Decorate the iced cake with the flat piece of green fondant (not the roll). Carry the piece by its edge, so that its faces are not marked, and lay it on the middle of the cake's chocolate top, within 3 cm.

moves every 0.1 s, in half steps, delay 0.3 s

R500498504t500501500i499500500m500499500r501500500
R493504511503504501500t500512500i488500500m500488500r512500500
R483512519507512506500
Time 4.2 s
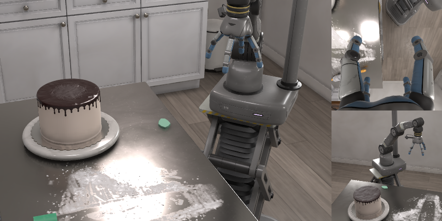C528 R544645595500600500592499460126t500427623i572500623m500572623r428500623e558621653

R475520531509520512500t500511499i489500499m500489499r511500499
R468530540510524516500t500507499i490500499m500490499r510500499
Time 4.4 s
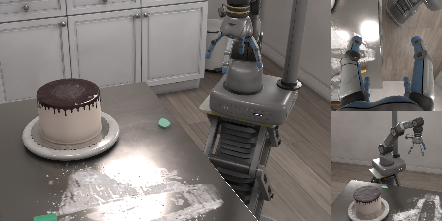C528 R544646595500600500591500460126t500428623i572500623m500572623r428500623e558621654

R462536546511526519500t500506500i490500500m500490500r510500500
R460540549510528522500t500505500i495500500m500495500r505500500
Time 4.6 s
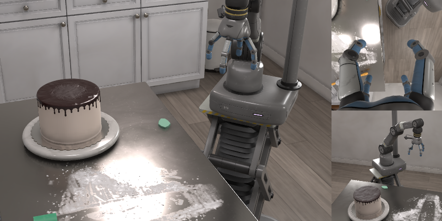C528 R542648597498600503589504454110t500438624i562500624m500562624r438500624e558620655

R462544548508528523500t500505500i495500500m500495500r505500500
R462546548508526523500t500501500i498500500m500498500r502500500
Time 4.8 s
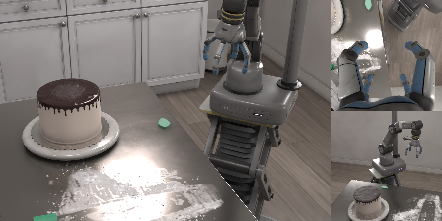C528 R538652602492599508584511446101t500442623i557500623m500557623r443500623e558617659

R461550551506526523500t500505501i484500499m500484499r516500499
R461554551505526526500t500502500i499500500m500499500r501500500
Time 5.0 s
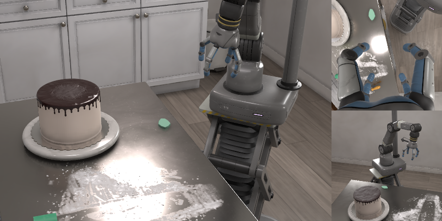C528 R533656607485598513576520438094t500445623i553500623m500553623r447500623e559615663

R461558551505526526500t500505500i492500500m500492500r508500500
R459560551505524526500t500501499i506500500m500506500r494500500
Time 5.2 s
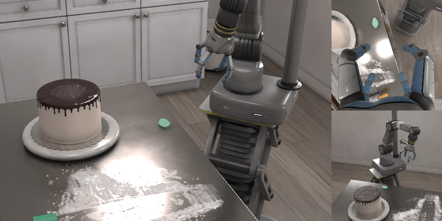C528 R529662612478596517568528432091t500446623i551500623m500551623r449500623e560613667

R458564554505524526500
R458568554503524526500t500499500
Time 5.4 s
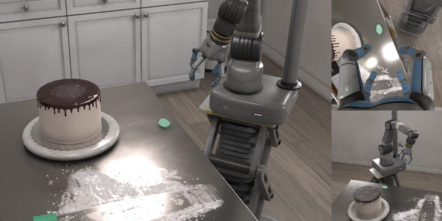C528 R525668617471593522557535426082t500449623i545500623m500545623r455500623e560611670

R458574554501524525500
R458578554501524525500
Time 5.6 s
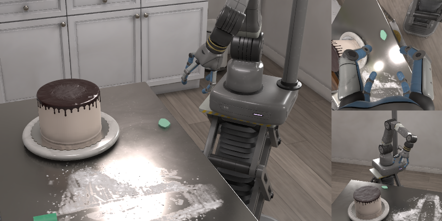C528 R520675623464590527547542422082t500450623i546500623m500546623r454500623e560611672

R458578554498524524500
R459580551496522523500
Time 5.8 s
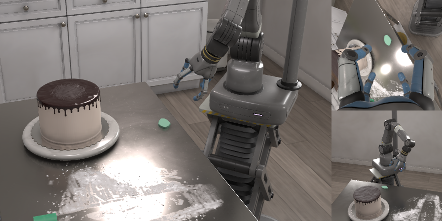C528 R515683629459585531535547419086t500450623i549500623m500549623r451500623e560611672

R462574548495520521500
R466566542495520517500
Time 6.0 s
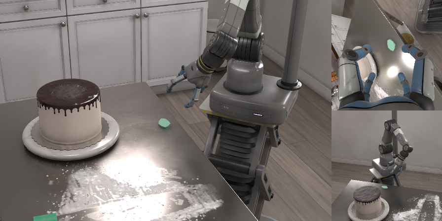C528 R510692635454581536523550416087t500449623i550500623m500550623r450500623e559611671

R476552532494516513500
R483538523495512508500
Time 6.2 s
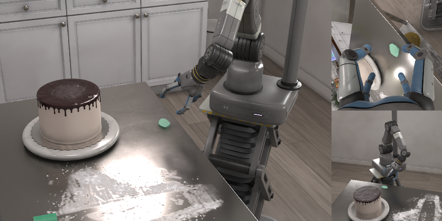C528 R506701640450578538511550414087t500450623i550500623m500550623r450500623e556613668

R490520514498506505500
R496506508499502503500
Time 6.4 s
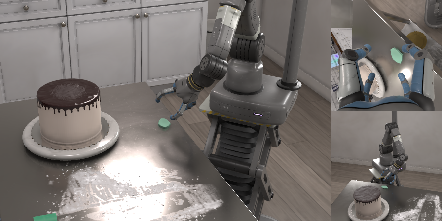C528 R502708644449575541502549413087t500450623i550500623m500550623r450500623e553615665

hold
hold
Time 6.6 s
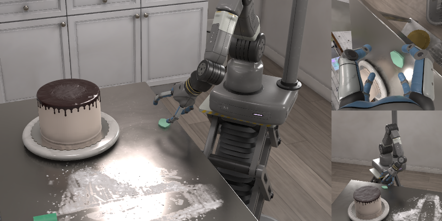C528 R501711646448575542497547412087t500449623i550500623m500550623r450500623e551617663

hold
R499498503
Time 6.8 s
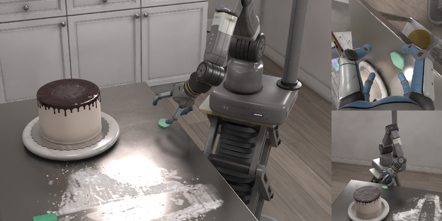C528 R501712646448574542497547412087t500449623i550500623m500550623r450500623e551617662

R500496504
R500496504
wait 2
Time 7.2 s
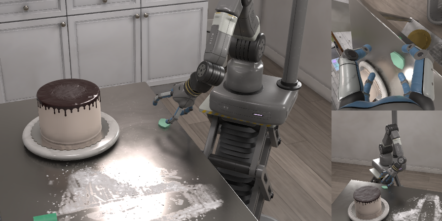C528 R501712646448574542497547412087t500449623i550500623m500550623r450500623e551617662

R498498501
R494498502
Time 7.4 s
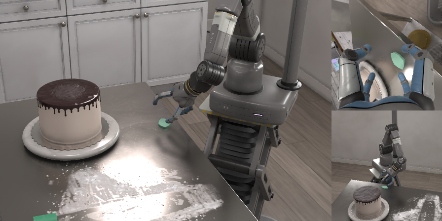C528 R501711647448574542497547412087t500450623i550500623m500550623r450500623e551617663

R491498503
R489498504
R489500504
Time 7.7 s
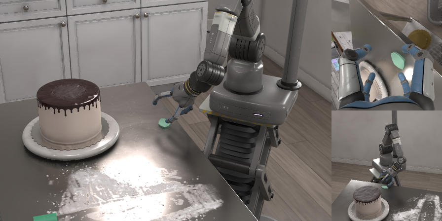C528 R501711647448574542497547412087t500449623i550500623m500550623r450500623e551617663

R489500504
R489500504
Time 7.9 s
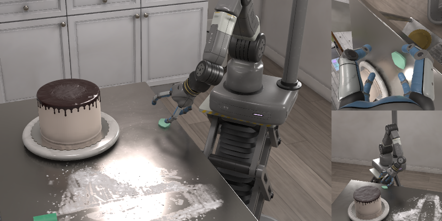C528 R500711647448574542497547412087t500449623i550500623m500550623r450500623e550617663

R488500502
R490500502
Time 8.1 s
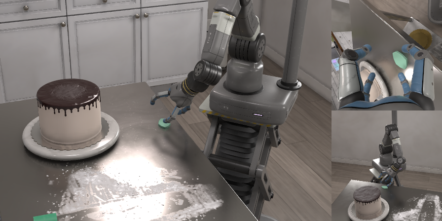C528 R498712647448574542497547412087t500449623i550500623m500550623r450500623e550617663

R491502503
R489502504
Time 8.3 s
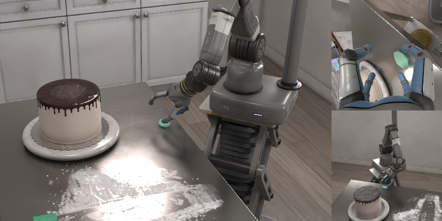C528 R497712647448574542497547412087t500449623i550500623m500550623r450500623e549617663

R491502503
R492504503
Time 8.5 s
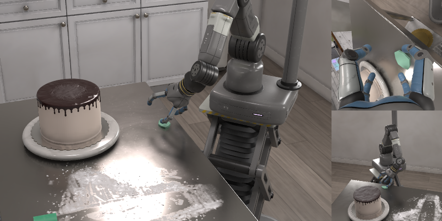C528 R496712647448574542497547412087t500449623i550500623m500550623r450500623e548618662

R492506503
R492508503
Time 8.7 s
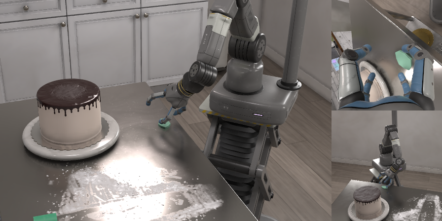C528 R495712647448574542497547412087t500449623i550500623m500550623r450500623e548618662

R492508503
R494508502
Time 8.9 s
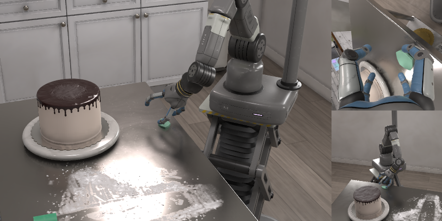C528 R494713647448574542497547412087t500449623i550500623m500550623r450500623e547619662

R497508503
R499508503
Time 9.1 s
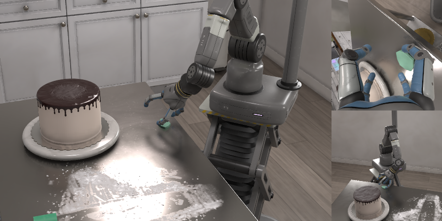C528 R493714647448574542497547412087t500450623i550500623m500550623r450500623e546619661

R501508502
R501506502
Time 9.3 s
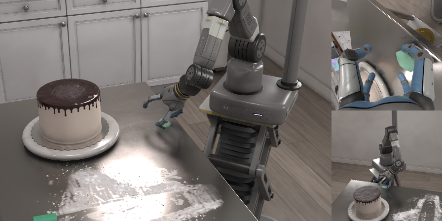C528 R493715647448574542497547412087t500449623i550500623m500550623r450500623e546620661

R501504502
R499504503
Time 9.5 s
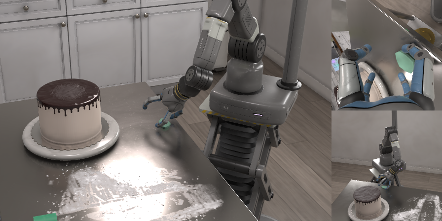C528 R492716648448574542497547412087t500449623i550500623m500550623r450500623e545620660

R499506503
R501506502
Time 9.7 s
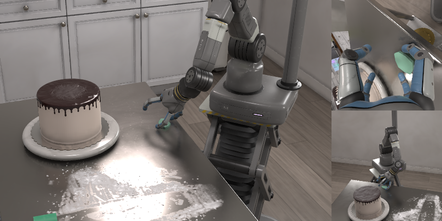C528 R493717648448574542497547412087t500450623i550500623m500550623r450500623e545621660

R501498502
hold
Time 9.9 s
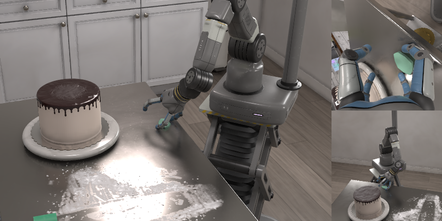C528 R492718648448574542497547412087t500450623i550500623m500550623r450500623e545621659

hold
hold
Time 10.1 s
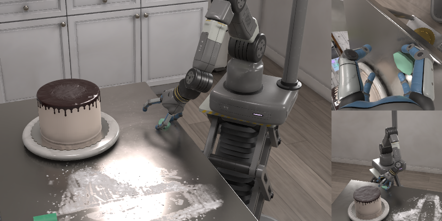C528 R493718647448574542497547412086t500449623i549500623m500549623r450500623e545621659

hold
hold
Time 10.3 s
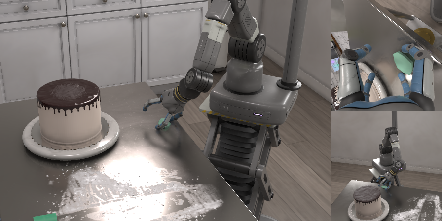C528 R493718647448574542497547412086t500450623i550500623m500549623r450500623e545621659

R501502502m500501500
R501504502t500507500i494500500m500494500r506500500
R503506501t500513500i488500500m500488500r512500500
R503508501i488500500m500488500r512500500
R504508499t500511500i488500500m500488500r512500500
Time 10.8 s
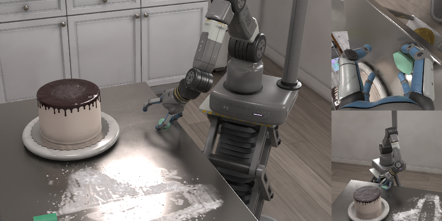C528 R493718647448574542497547412086t500450623i549500623m500549623r450500623e545621659

R504506499t500512500i488500500m500488500r512500500
R504504499t500512500i501500500m500501500r512500500
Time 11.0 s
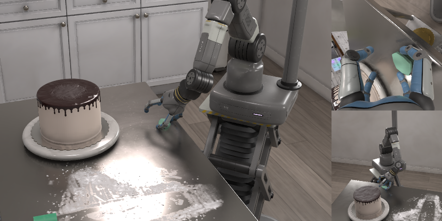C528 R493719647448574542497547412071t500458623i543500623m500542623r457500623e545622659

R504504499t500508500i499500500m500499500
R506502498t500500499i495500499m500495499r502500499
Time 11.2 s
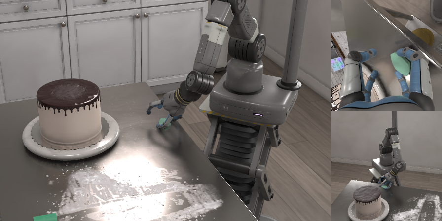C528 R493720647448574542497547412059t500464623i537500623m500536623r463500623e545622658

Rt500498499i493500499m500493499r501500499
Rt500498499
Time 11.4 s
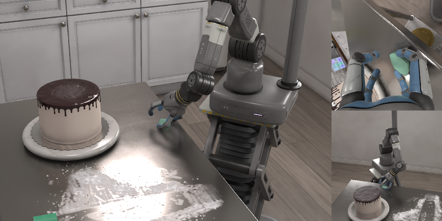C528 R494720647448574542497547412050t500471623i535500623m500535623r470500623e545622658

Rr500500499
R500500500
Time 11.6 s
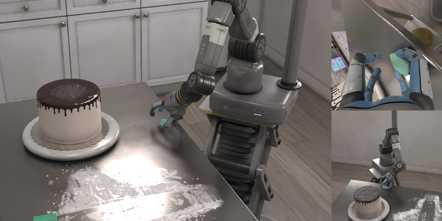C528 R494720646448574542497547412050t500472623i535500623m500535623r472500623e545622657

hold
hold
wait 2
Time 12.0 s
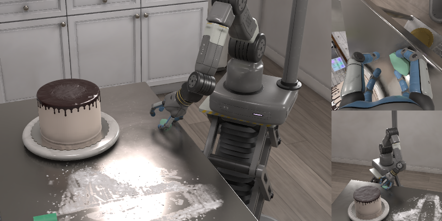C528 R494720646448574542497547412050t500471622i535500623m500535623r472500622e545622657

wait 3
R501490502
R498478501500498500500
R496458501500496500500
R494440500500494500500
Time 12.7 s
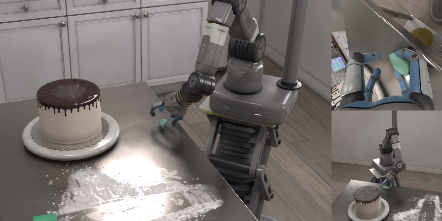C528 R495720646448574542497547412050t500471622i535500623m500535623r472500622e545622657

R485418499500490500500
R475402494500488500500
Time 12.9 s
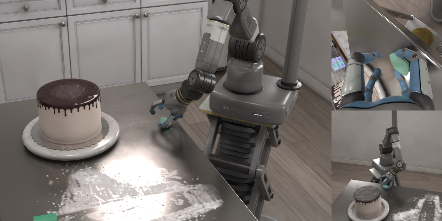C528 R494717646447574541498547412050t500471622i535500623m500535623r472500622e546621658

R463398492499488498500
R453404489499488498500
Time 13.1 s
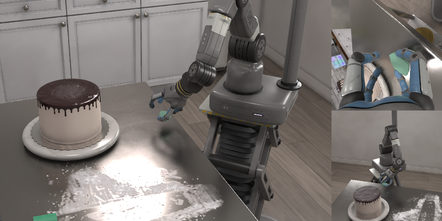C528 R493710645446574540500547412051t500471622i535500623m500535623r472500622e548618662

R443410485499484498500
R434418482499482498500
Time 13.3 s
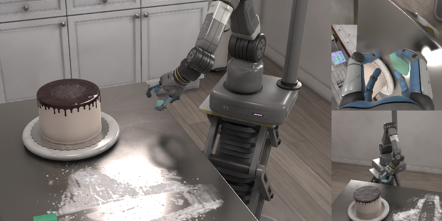C528 R490699644445575537505547412051t500471622i535500623m500535623r472500622e550615668

R423428481500478500500
R415438478500474500500
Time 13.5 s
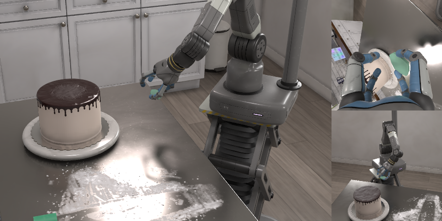C528 R485689643444576534510546412051t500471622i535500623m500535623r472500622e551612672

R409450474500472500500
R404462471498470501500
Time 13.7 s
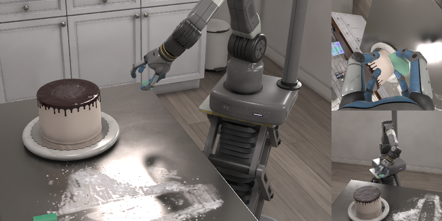C528 R477680640442576529517546413051t500471622i535500623m500535623r472500622e551612673

R402476472499470503500
R400488471499470503500
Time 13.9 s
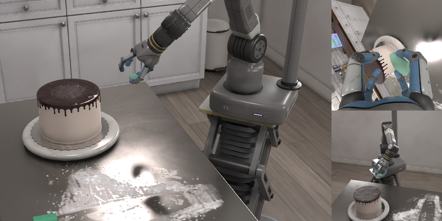C528 R468674637440577523526546415051t500471622i535500623m500535623r472500622e548613673

R397502470499472503500
R400514471500474504500
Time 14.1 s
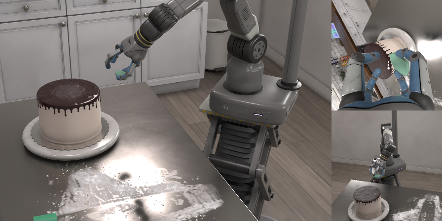C528 R457671634438577516535545418051t500471622i535500623m500535623r472500622e543615672

R412522475500478504500
R428526479500482504500
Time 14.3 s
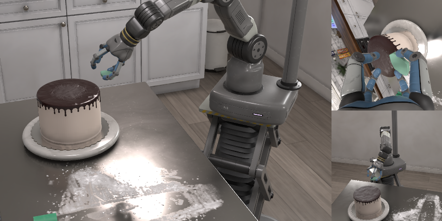C528 R446670631436577509543545422051t500471622i535500623m500535623r472500622e537619669

R450524484500486504500
R466518489501490504500
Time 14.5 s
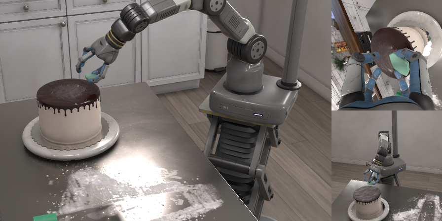C528 R435672627435576503550546426051t500471622i535500623m500535623r472500621e529626667

R483508495
hold
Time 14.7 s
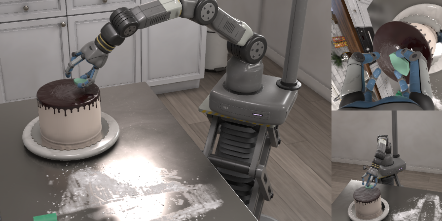C528 R428675625434575500553547430051t500471622i535500623m500535623r472500622e523632665

R503498501498500501500
R503498501
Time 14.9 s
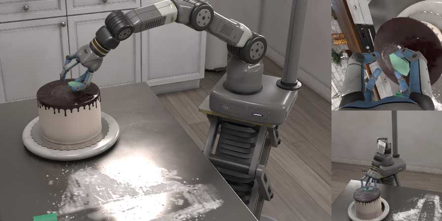C528 R425676624433574498555548432051t500471622i535500623m500535623r472500622e520637663

hold
hold
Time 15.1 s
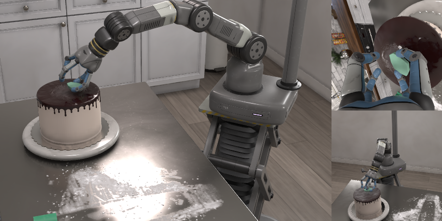C528 R425677624433574498555548432051t500471622i535500623m500535623r472500621e520638663

hold
hold
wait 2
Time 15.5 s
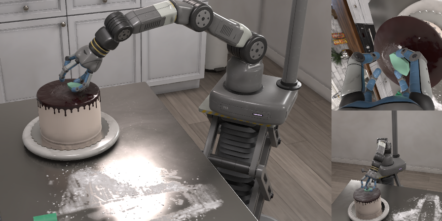C528 R425677624433574498555547431051t500471622i535500623m500535623r472500621e520637663

R501498502
R496500501
R492502501
R492502501
R492502501497500499500
R494504500
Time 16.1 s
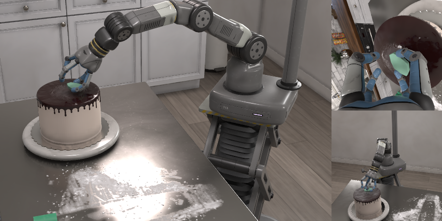C528 R424677624433574498555547431051t500471622i535500623m500535623r472500621e519638663

R496506501
R498506501
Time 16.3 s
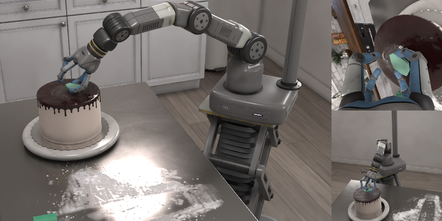C528 R423678623433574498555547431051t500471622i535500623m500535623r472500622e518640663

R501504502
R501502502
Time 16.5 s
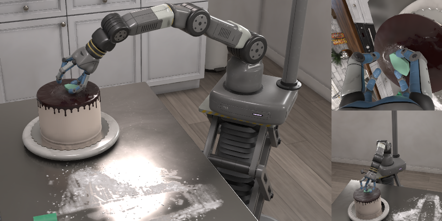C528 R422678623433575497555546431051t500471622i535500623m500535623r472500621e517641663

hold
R501502502
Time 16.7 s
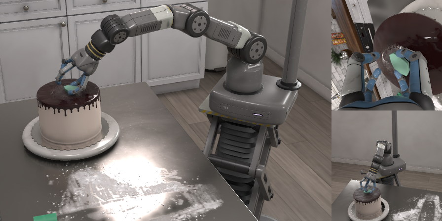C528 R422679623433575497555546431051t500471622i535500623m500535623r472500621e517642662

Rt500502500i491500499m500491499r502500500
R501502502
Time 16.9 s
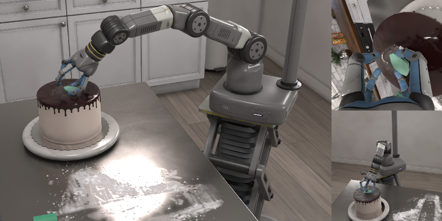C528 R422680623433574497555546431051t500471622i535500623m500535623r472500621e517642662

R501498502t500502500
Rt500502500i491500498m500491498r502500500
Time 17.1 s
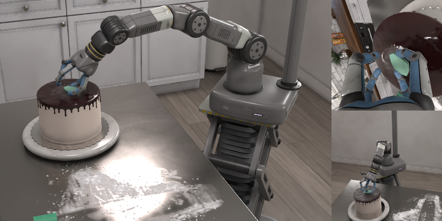C528 R422680623433574497555546431051t500471622i535500623m500535623r472500622e517642662

R501498502t500502500i490500498m500490498r502500500
Rr502500500
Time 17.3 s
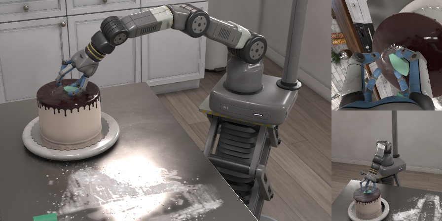C528 R422680623433574497555546431049t500472622i535500623m500534623r473500621e517642662

Rt500502500i490500498r502500500
Rm500489498r502500500
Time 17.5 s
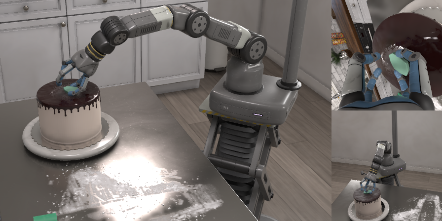C528 R422680623433575497555546431048t500473622i534500623m500534623r474500621e517642662

Ri489500498
Rt500501500
hold
R501496502t500494501i496500499m500495499r494500501
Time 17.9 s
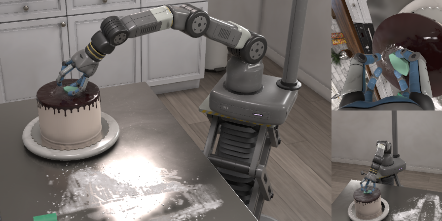C528 R422680623433575497555546431045t500475622i534500623m500534623r476500621e517642662

R501494502t500484501i506500500m500506500r484500502
R499494503t500479501i512500500m500512500r478500502
R497492503t500483500i513500499m500513499r481500501
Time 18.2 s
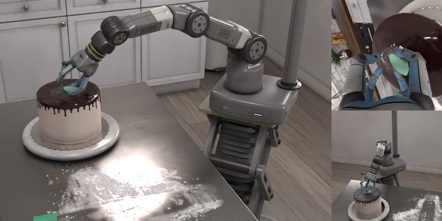C528 R422680623433575497555546431045t500476622i534500623m500534624r476500621e517642662

R496492501i512500499m500513499
R498490501i510500499m500511499
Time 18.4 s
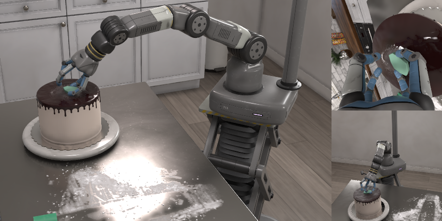C528 R422680623433575497555546431051t500470623i535500624m500535624r472500622e517642662

R502484499i508500499m500510499
R507472502i506500500m500509499
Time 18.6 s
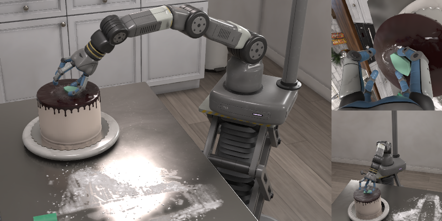C528 R422679623433575497555547431069t500457623i541500623m500540623r459500624e517643662

R521452505i501500500m500508500
R538440511i497500501m500499501
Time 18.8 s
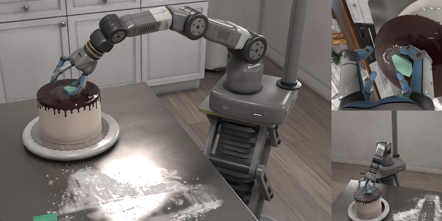C528 R421678623433575497555547431076t500454623i546500623m500544623r454500623e516644662

R563440520i495500501m500496501
R581448523m500494500
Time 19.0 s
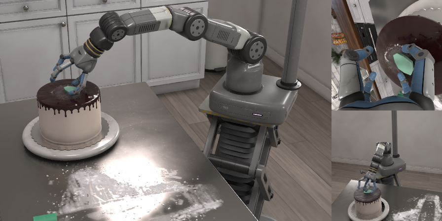C528 R421676623433575497555547431082t500454623i551500622m500549622r453500623e516644662

R587462523m500496500
R574478522i499500500
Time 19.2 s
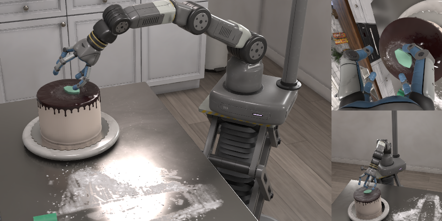C528 R425670624433574497555546431085t500454623i551500623m500552623r453500623e520637664

R541490513502500499500
R513498506
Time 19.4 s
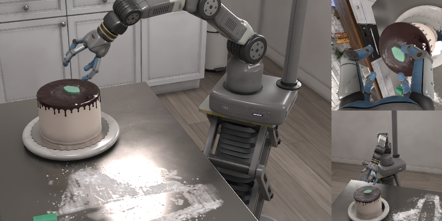C528 R433664626433574497555547431081t500454623i548500623m500549623r453500623e528626668

hold
hold
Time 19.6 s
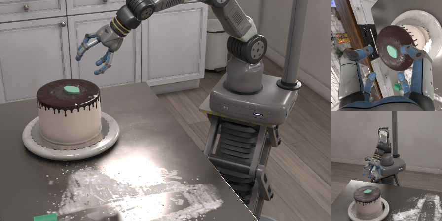C528 R442661628433574496555547431080t500454623i547500623m500547623r453500623e535619671

hold
hold
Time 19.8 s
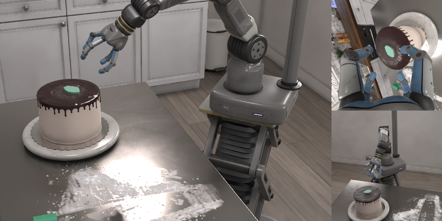C528 R444661629433574497555547431079t500454623i547500623m500547623r453500623e536618672

hold
hold
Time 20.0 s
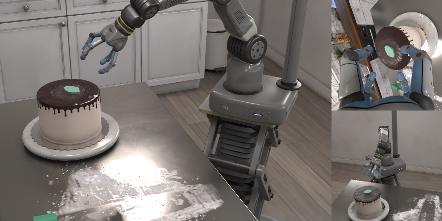C528 R443662629433574497555547431079t500454623i547500623m500547623r453500623e536618672

hold
hold
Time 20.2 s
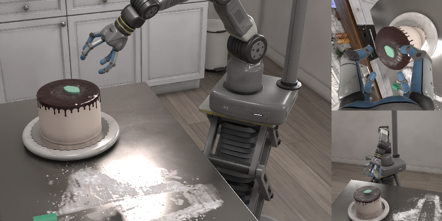C528 R444661629433574497555547431079t500454623i547500623m500547623r453500623e536618672

hold
hold
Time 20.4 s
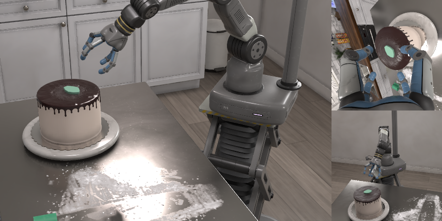C528 R443662629433574497555547431079t500454623i547500623m500547623r453500623e536619672

hold
hold
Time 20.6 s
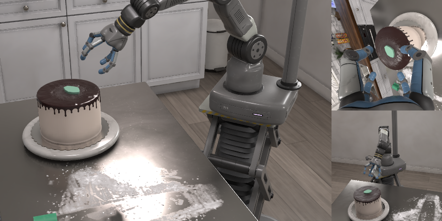C528 R443662629433574497555547431079t500454623i547500623m500547623r453500623e536619672

done
